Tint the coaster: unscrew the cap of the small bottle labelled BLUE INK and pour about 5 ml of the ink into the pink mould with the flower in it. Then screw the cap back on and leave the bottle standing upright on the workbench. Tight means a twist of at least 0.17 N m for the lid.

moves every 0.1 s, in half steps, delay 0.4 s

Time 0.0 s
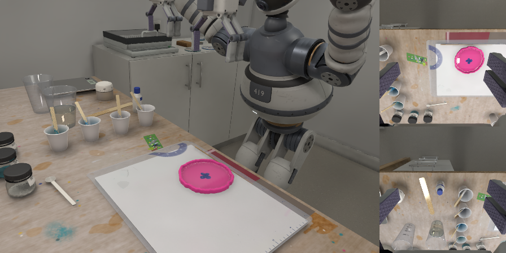C526 R479537494500600500563500422120e481504557 L516538423500600500563500422120e579498406

hold
R498502498500502500500 L498502498502498500500
R496504498500506500500 L495506495506492501500
R491506495500512500500 L487514494510486503500
R487510490500518500500 L481520494515478506500
R481514488500524500500 L476526495521470507500
R478516485500530500500 L474530499525466509500
R478516485500532500500 L473534509527462509500
R480518485500532500500 L474534517527460509500
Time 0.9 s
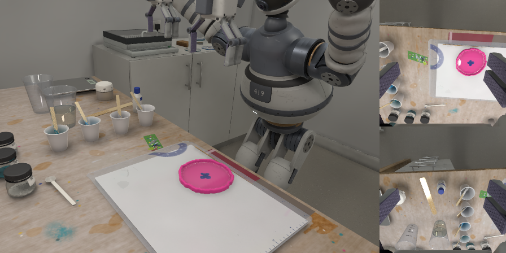C526 R477538493501600500556499417120e481504556 L513541422497600507570507429120e579500404

R480518485500532502500 L477534525529460510500e520528470
R479518487500532502460 L478534534529462510460e520530470
R481518488500534502460 L479534540529462510460
R483518490500534500460 L480532546529462510460
R483518490498532500460 L482532552529460512500
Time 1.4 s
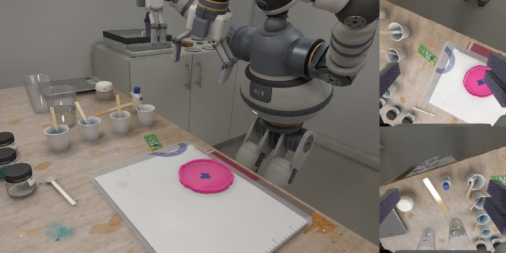C526 R472543489501600500531500405120e480504553 L506549425484595527588527462120e581506398

R483520490498532500460e493506493 L481532554527460511500
R485520490500532502462e493506491 L481532558527462509460
R485520490500532502500 L480534562529462510471
R487520490500532500500 L482534564529462510500
R489518493500532500500 L482532566529460512500e489470525
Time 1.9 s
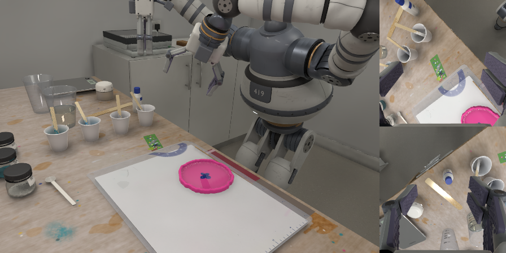C526 R467548486501600500500500400063e479505551 L501558438463583541592539504092e586510393

R489520493500532500500 L480532568529460512500e475436557
R489520493500532502500 L481532572529464510500e456396618
R491520495498532502500 L482528568529464508500e440392664
R492522497498534500500 L479530558529460510500e432432663
R493520495500534500500 L474530551527458511500e430476629
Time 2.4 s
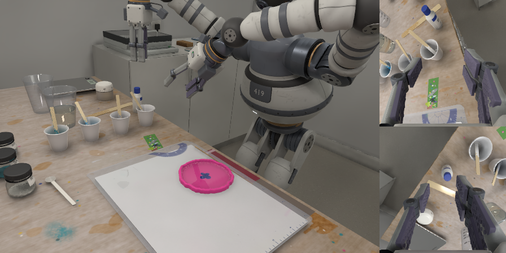C526 R463553484501600501470501405040e478505548 L495568455440568543579540546064e584503399

R493520493500532500500 L470534547525458511500e428508594
R495522495500532502500 L468534545525460509500e430530564
R494522497500532502500 L466534544527460509500e430546542
R496520498500532500500 L465532538527460509500e433556522
R496522498498532500500 L464532532527462509500e433572508
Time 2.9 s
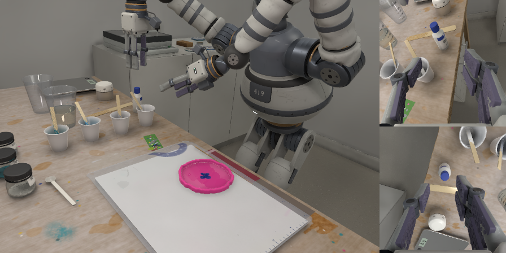C526 R461559482500600500442501418040e478505547 L488575471421551534553529580064e566489434

R498520498498530500500 L463530524525464509500e440576497
R498518500500526500500 L466526516521470507500e453572492
R500512500500520500500 L474520511517476506500e465560490
R500508500500514500500 L481512506511484505500e477544491
R500504500500508500500 L490510503506492503500e487528494
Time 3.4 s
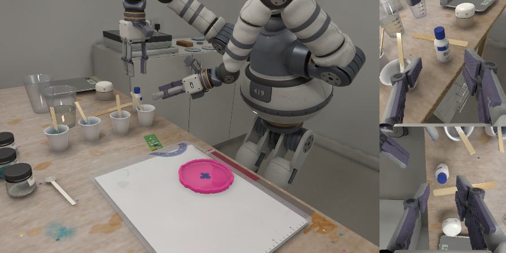C526 R460565482500600500421500439040e478506547 L478584479409538514519509598064e549505439

hold
R500500498
L500498502500500500500
hold
hold
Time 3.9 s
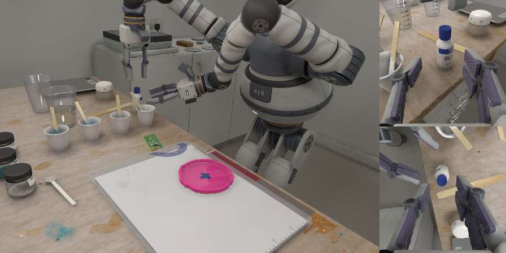C526 R460567482500600500414500448040e477506547 L474587481406534506506500600064e543515437

R500506502500502500500 L494502501e497510492
R502516502500506500500 L482506502e494522483
R502526502500508500500 L469510504e488538478
R502534504500510500500 L459514505e486544480
R500532502500510500500e496506503 L453514504e488546484
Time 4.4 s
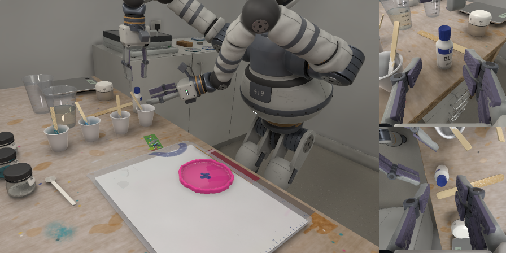C526 R460567482500600500414500449040e477506546 L474587481406534505506500600064e543516437

R500536502500510500500e492512499 L455520505e488552486
R500522500500508502500 L457512503e492546487
R502524500500508500500 L468516502e494546485
R500512500 L478508501e497530488
hold
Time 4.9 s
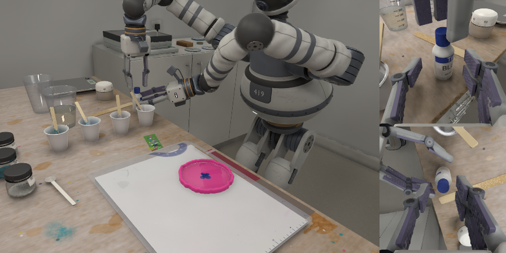C526 R460575482500600500410500456040e476508547 L463590482406534505506500600064e540527433

L500502500
R500500500500500500460 L502498500500500500460
L500500500500500500460
L500500500500500500460
L500502500500500500460
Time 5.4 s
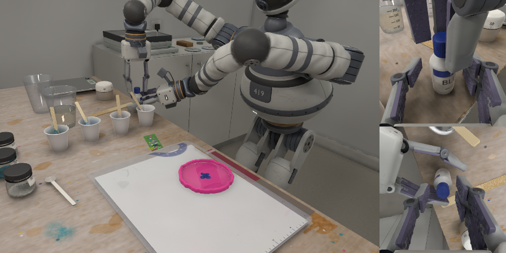C526 R460578482500600500409500459040e475509547 L458592482406534505506500600064e539533431

L500500500500500500473
hold
hold
hold
hold
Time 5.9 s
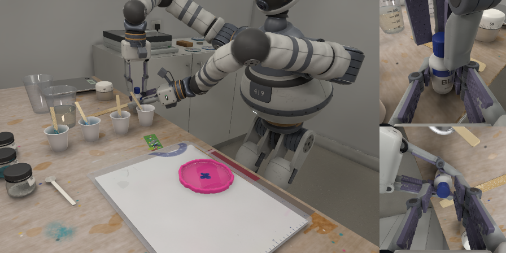C526 R460578482500600500409500459018e475509547 L458592482406534505506500600029e539533431

hold
R500500500500484500500
R500500500500466500500
R500500500500446500500
R500498500500428500500
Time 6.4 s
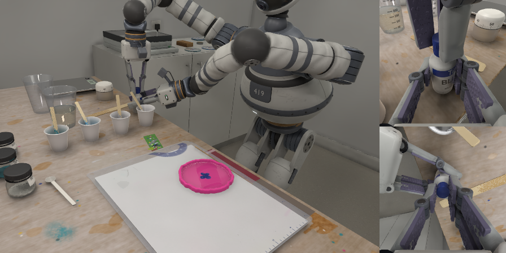C526 R460578482500600500409500459017e475509547 L458592482406534505506500600029e539533431

R500498500500410498500e491518505
R500498500500398498500
R500500500500392498500
R500498500500392500500e492516503
R502500500500392500500
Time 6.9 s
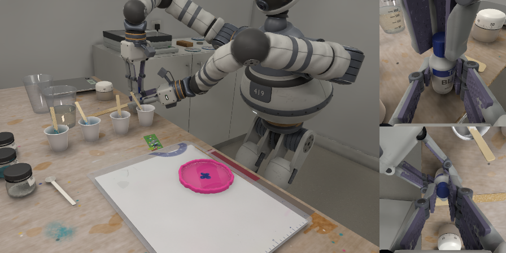C526 R460578482500600500442500418017e474511547 L458592482406534505505500600029e539533431

R500500500500392498500
R500500500502392498500e492518499
R500498500502392498500
R502500500502390498500
R500498500502392498500e494512497
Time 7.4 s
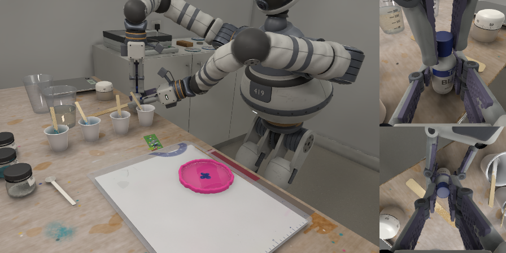C526 R460578482500600499537500407017e473515549 L458592482406534505506500600029e539533431

R502498500502392498500
R500500500502392498500
R502500500502390500500e496510500
R502498500502392500500
R502498502502392498500e494514497
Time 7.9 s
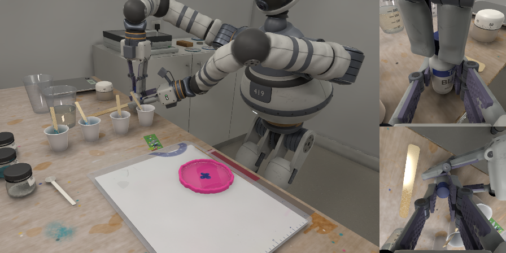C526 R460578482500600499598500480017e471519549 L458592482406534506506499600029e539533431

R500500502502392498500
R500500502502390500500
R500500500502392500500
R500498500502392500500e496510498
R500498500502392500500
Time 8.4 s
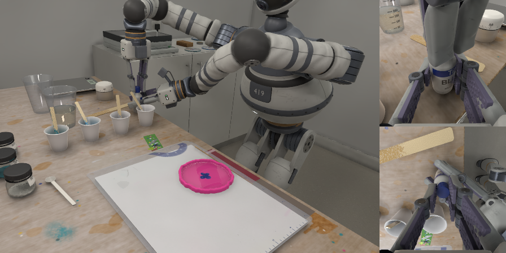C526 R460578482500600499570500572017e470522549 L458592483406534506506500600029e539533431

R500498502502392500500
R500498502502390502500e496510498
R500498500502390502500
R500498500502400500500
R500496500500438500500
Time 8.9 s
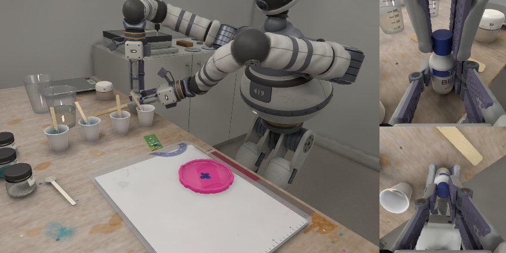C526 R460577482501600500478501598017e469524549 L458592482406534505506500600029e539533431

R500496500500476500500
R500492500
R500492500
R500494500
hold
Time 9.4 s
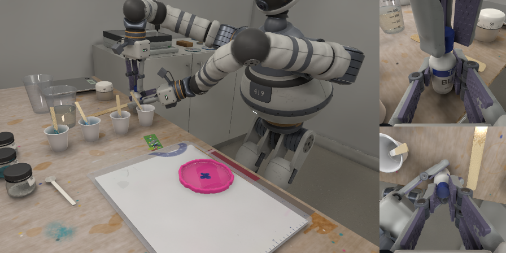C526 R460577482500600500421500562017e469526549 L458592482406534505506500600029e539533431

hold
hold
R500492500
R500484500 L500498500
R500474500 L500490500
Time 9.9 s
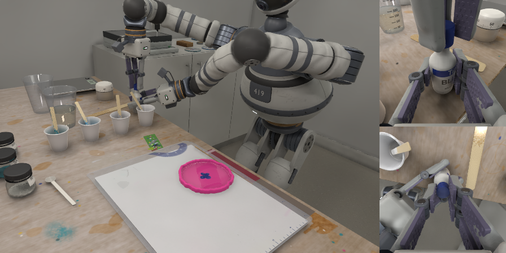C526 R460575482500600500421500562017e469525548 L458592482406534505506500600029e539533431

R500470500 L502478500e506496487
R500468500e502494496 L508466501502500500500e509498475
R500466500 L516464498508500499500
R500470500 L543476493519500496500
R502474500 L568486484527500493500
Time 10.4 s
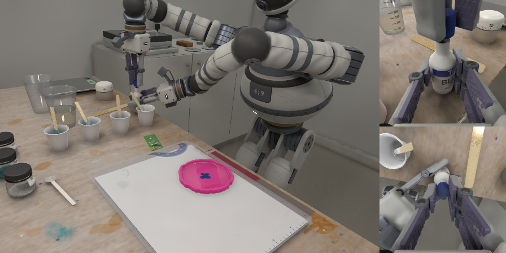C526 R460571482500600500421500562017e469523548 L458590482406534505506500600029e539533430

R502484498 L582496474529500491500
R500490498 L581500461527500493500
R498494500 L576500451525500493500e556506420
L572502440523500493500e566504421
L563502431521500494500e578506421
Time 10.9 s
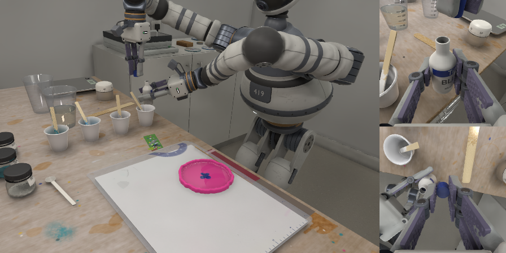C526 R460563482500600500421500562017e470521547 L471584479408537512506483598029e546531417

L553502424521500494500
L546502419521500494500
L543504414519500494500
L537502412517500494500
L533502411517498494500
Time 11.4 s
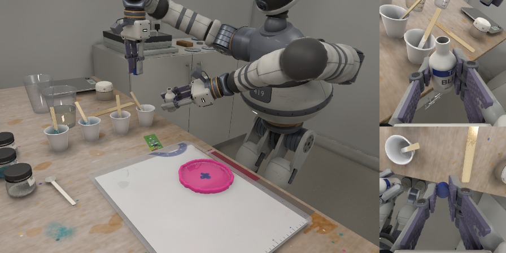C526 R460562482500600500421500562017e470520547 L489584463410538520505463593029e565533395

L531502409519498494500
L529502409519500494500
L529502407519500494500
L529502409519500494500
L529502411519500494500
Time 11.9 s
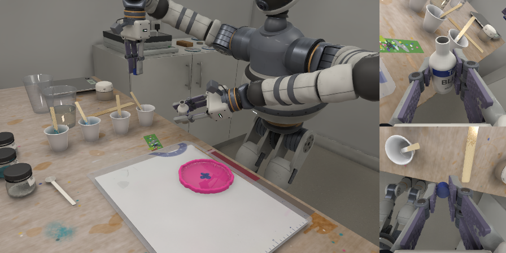C526 R460563482500600500421500562017e470520547 L499584440412539526502447585029e595536382

L531504413521498494500
L535504414523498493500
L536502416527500491500
L534500434531500490500e532496506
L527500457533500490500e518504504
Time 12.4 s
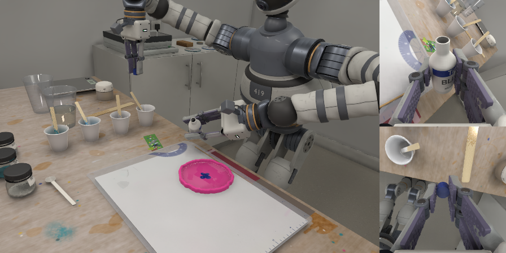C526 R460563482500600500421500562017e470520547 L507585416414538534500433574029e618537381

L514502482531500490500e504506500
R500498500 L504500497527500491500
L502508504527500491500
L500504502527498493500
L500502502523500493500
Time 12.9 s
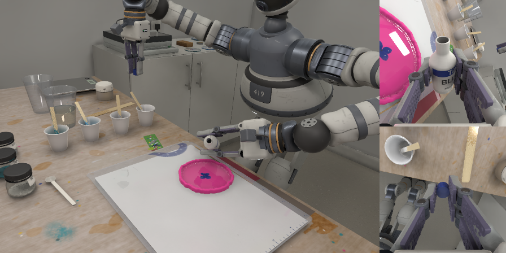C526 R460562482500600500421500562017e470520547 L515584402417533544494415553029e625537383

L502504502519500494500
R500500500 L500502502515500496500
L500500502512500497500
L500500502510500497500
L500500500508500497500
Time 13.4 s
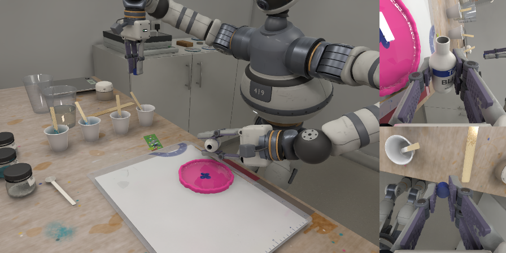C526 R460563482500600500421500562017e470520547 L516586403419528551487406533029e622539382

hold
L500500500502500498500
hold
hold
hold
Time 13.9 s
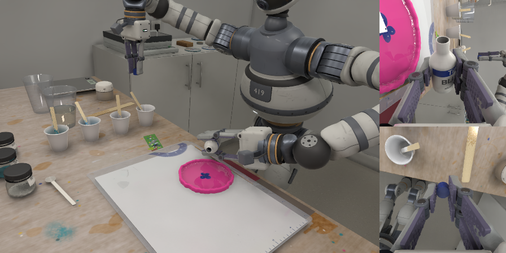C526 R460563482500600500421500562017e470520547 L516586403419526553485404524029e621539382

hold
hold
L500500500506500499500
L500500500510500497500
L500500500508500499500
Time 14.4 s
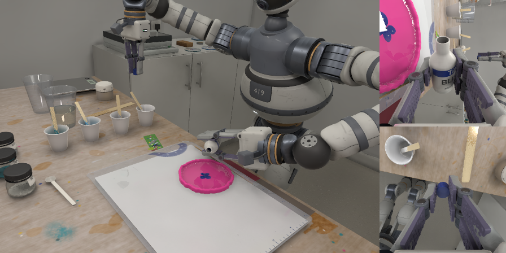C526 R460563482500600500421500562017e470520547 L516586403419526553485404524029e621539382

hold
hold
hold
hold
L500500500508500497500
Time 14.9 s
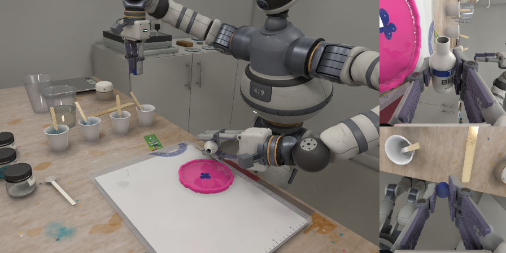C526 R460563482500600500421500562017e470520547 L516586403420524555484403519029e620539381

L500500500517500494500
L500500500519500494500
L500498500515500496500
L500498500508500499500
hold
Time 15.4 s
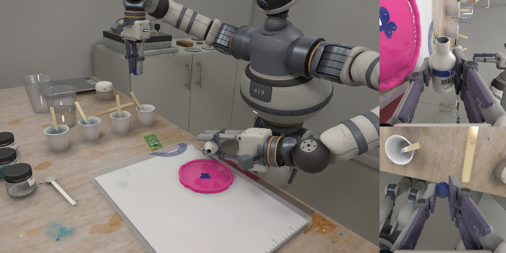C526 R460563482500600500421500562017e470520547 L516586403420522556482403513029e620540381

hold
hold
hold
hold
hold
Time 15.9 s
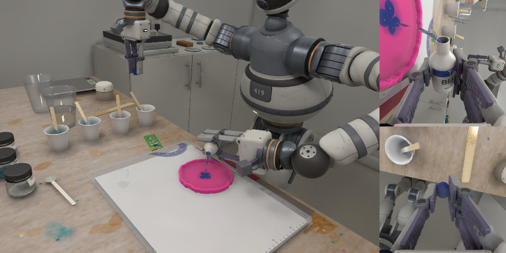C526 R460563482500600500421500562017e470520547 L516586403420519557480402506029e619540381

L500500500498500500500
L500500500490500503500
L500502500479500506500
L500500500475500507500
L500500500475500507500
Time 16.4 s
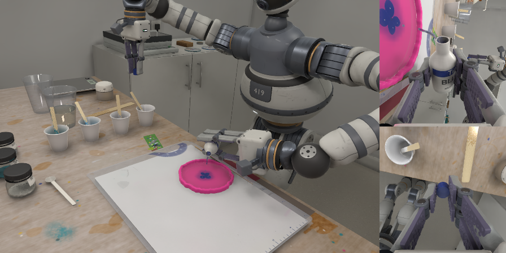C526 R460563482500600500421500562017e470520547 L516586403420520557480402507029e619540381

L500500498479500506500
L500500500488500503500
L500500500494500501500
hold
hold
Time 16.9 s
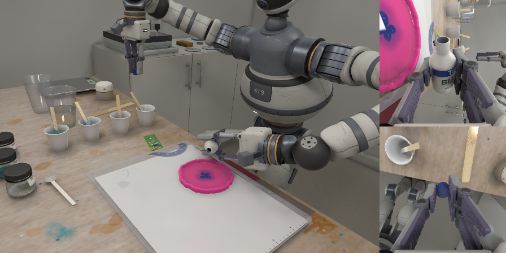C526 R460563482500600500421500562017e470520547 L516586403419526553486405526029e621539382

hold
hold
L500500500496500502500
L500500498492500503500
L500498498485500504500
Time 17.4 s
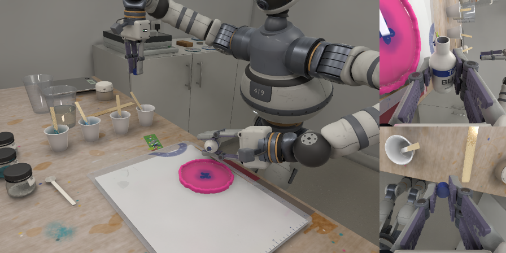C526 R460563482500600500421500562017e470520547 L516586403419527552486405529029e621538382

L500496498477500505500
L498496496469500508500
L498496496465500510500
L496498498465500510500
L491500505465500510500
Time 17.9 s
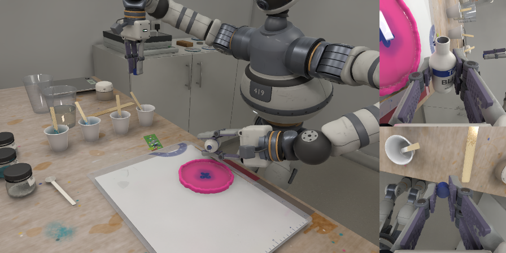C526 R460563482500600500421500562017e470520547 L516585402418530549489409539029e623538382

L478502532465500510500
L465500558465500510500
L460500578469500508500
L463498588475500507500
L467496593479500508500
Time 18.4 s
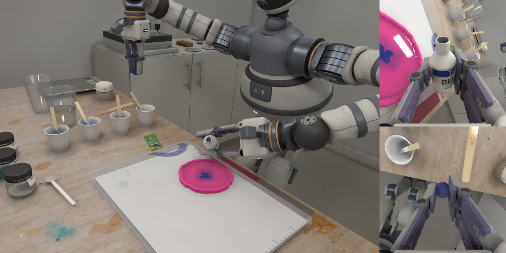C526 R460563482500600500421500562017e470520547 L513585404415537537497425566029e624536383

L469498593481500506500e422498497
L468498595481502506500
L470498595483502506500
L470498597483500506500
L468500595483500504500
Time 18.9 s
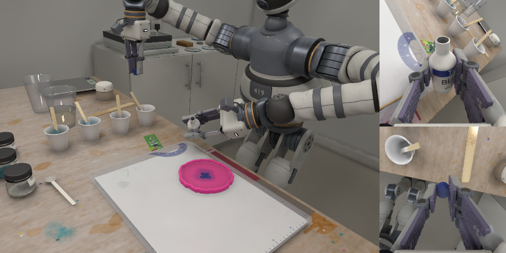C526 R460563482500600500421499562017e470520547 L503585427412539528501443582029e609536381

L464500594483500504500
L463500592483500504500
L459500590481500506500e383490570
L452500585481502506500e394488580
L442500580481502506500e407490584
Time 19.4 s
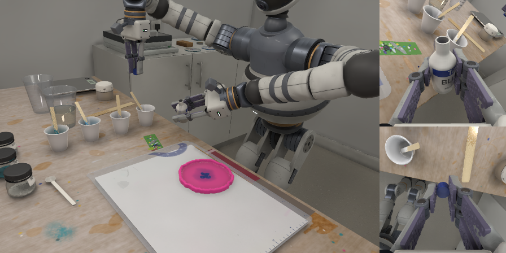C526 R460563482500600500421499562017e470520547 L495585452411539522503457590029e579535387

L435500571479500506500e419492589
L426500562477500505500
R500502500 L417502550475500507500
R500506500 L411500536473500509500
R500514500 L415504524471500509500
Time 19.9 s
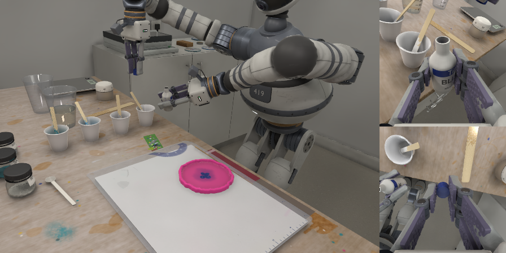C526 R460563482500600500421499562017e470520547 L481584473409538515505475597029e552532408

R500524500 L438518511479502506500
R500532500 L464532502490502503500
R500536500 L484534498496500502500e490520517
R502536500 L496530498
R500528500 L500518498
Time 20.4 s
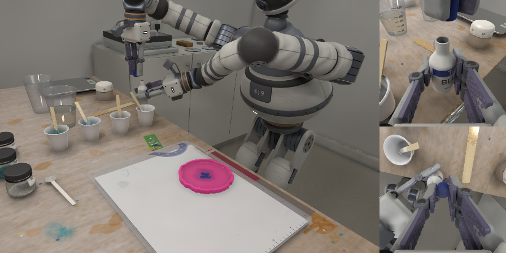C526 R460566482500600500421499562017e470521547 L460586483406535506506498600029e540533427

R500518500
hold
hold
hold
hold
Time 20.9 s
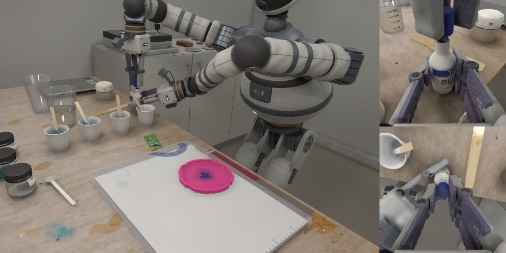C526 R460573482500600500421500562017e469524548 L458592483406534505506500600029e539537429

R500500500
R502502500
R502506500
R500510500
R500512500
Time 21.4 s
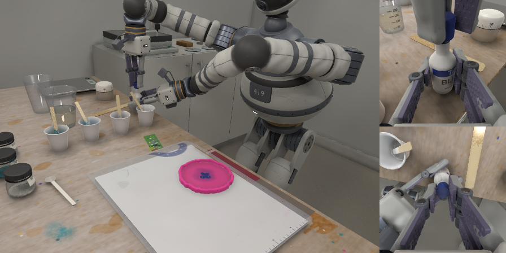C526 R460574482500600500421500562017e469524548 L458592482406534505506500600029e539537429

R500512500
R500510500
R500510500
hold
hold
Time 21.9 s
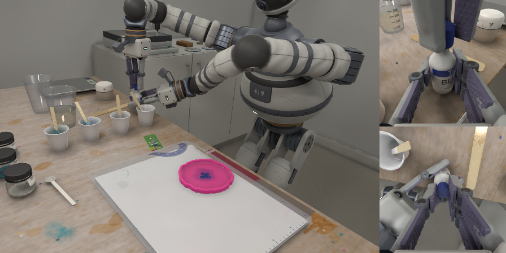C526 R461576482500600500421500562017e469525549 L458592482406534505506500600029e539537429

hold
R500500500
R500500500500508500500
R500500500500530500500e498504500
R500502500500556500500
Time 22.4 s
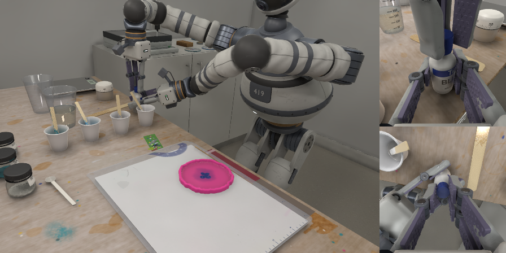C526 R461578482500600500421500562017e469526549 L458592483406534506506500600029e539537429

R500502502500584500500
R500502502502604500500
R500502500502610502500e502492498
R500502500502610502500
R500502502502612500500
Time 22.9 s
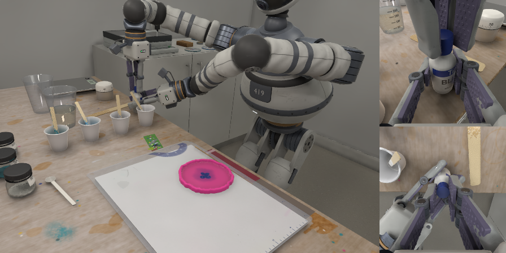C526 R461578482501600499451501587017e469525549 L458592482406534506506500600029e539537429

R500502502502612500500e502494500
R500502502502612500500
R500502500502612500500
R500502500502612500500
R502502500502612500500e502492496
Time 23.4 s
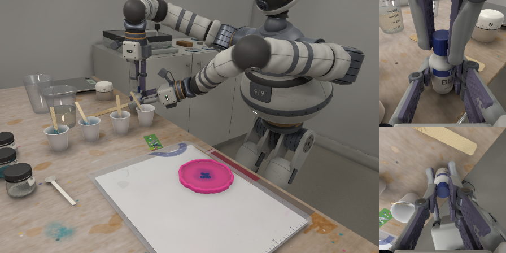C526 R460578482500600499548500588017e470523549 L458592483406534506506500600029e539537429

R502502502502612500500
R502502502502610500500
R500502500502612498500e504488498
R500502500502614498500
R500502500500612500500
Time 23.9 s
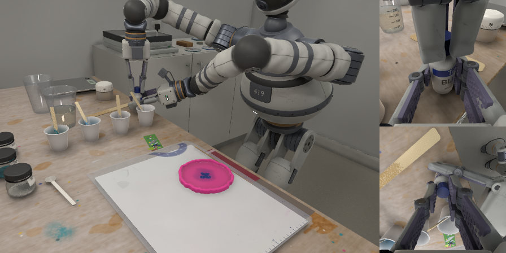C526 R460578482500600499600500505017e471520549 L458592483406534506506499600029e539537429

R502502500500610500500e504490498
R502502500500612498500
R500502500500612498500
R502502500500612500500e504488497
R502502500500606500500
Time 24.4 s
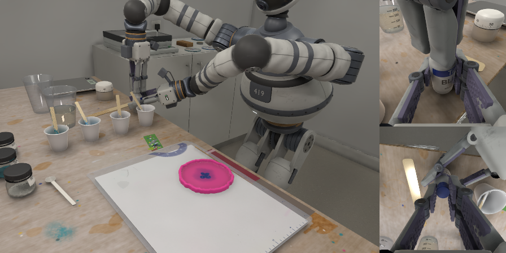C526 R460578482499600500556500417017e472517549 L458592482406534506506500600029e539537429

R500502500500590498500
R500502500500574498500
R500502500500558500500
R500502500500542500500e502498500
R500502500500522500500
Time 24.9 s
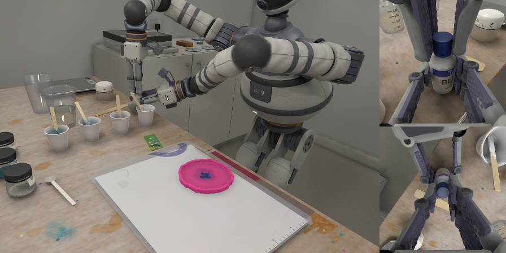C526 R460578482500600500464500407017e474513548 L458592482406534506506500600029e539536429

hold
hold
hold
R500502500500502500523 L500500500500498500535
hold
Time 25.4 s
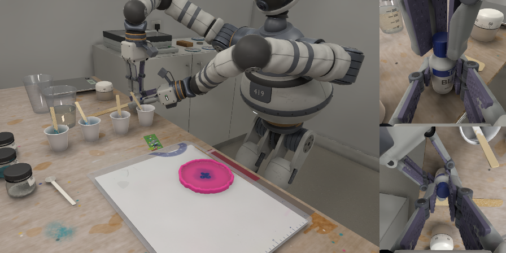C526 R461578482500600500437500422017e474512547 L458592482406534506507500600029e539537428

hold
hold
hold
hold
hold
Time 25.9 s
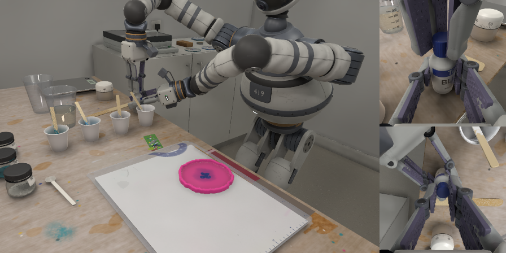C526 R461578482500600500437500422018e474512547 L458592482406534506507500600029e539537428

hold
hold
R500494500 L502500500
R500486500 L508498499
R500472500 L522492499
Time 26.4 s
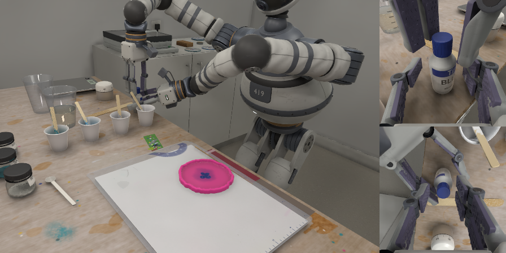C526 R461579482500600500437500423040e474512547 L458592482406534506506500600064e539537429

R500460500 L538486499
R500448500 L551480496
R500440500 L559478495
R500442498e508486499 L559480495
R500452498 L551484498
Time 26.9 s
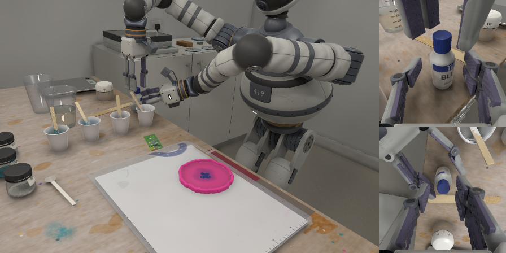C526 R460573482500600500437500422040e475510548 L463591482406534506506500600064e540535427

R500472500 L531490498
L512496499
R500498500
L500500500
hold
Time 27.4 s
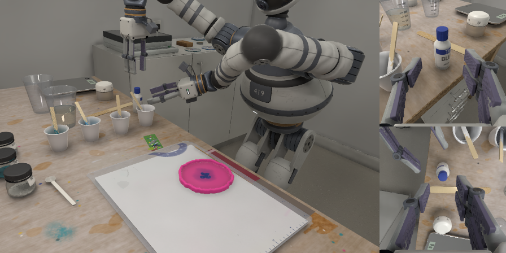C526 R461560482500600500437500422040e478506547 L476586481406534506506500600064e543530423

hold
hold
hold
hold
hold
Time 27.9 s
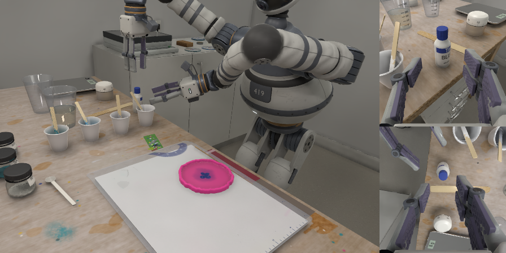C526 R461560482500600500437500422040e478506547 L476586481406534506506500600064e543530423

hold
hold
hold
hold
hold
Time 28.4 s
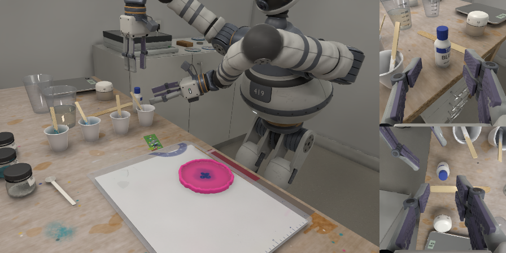C526 R461560482500600500437500422040e478506547 L476586481406534506506500600064e543530423

hold
hold
hold
hold
hold
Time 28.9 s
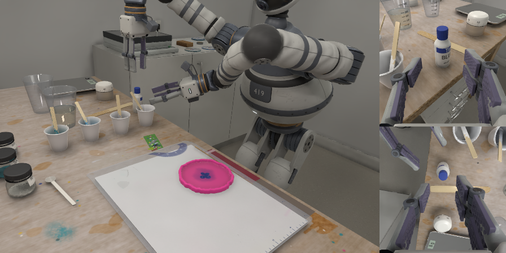C526 R461560482500600500437500422040e478506547 L476586481406534506506500600064e543530423

done
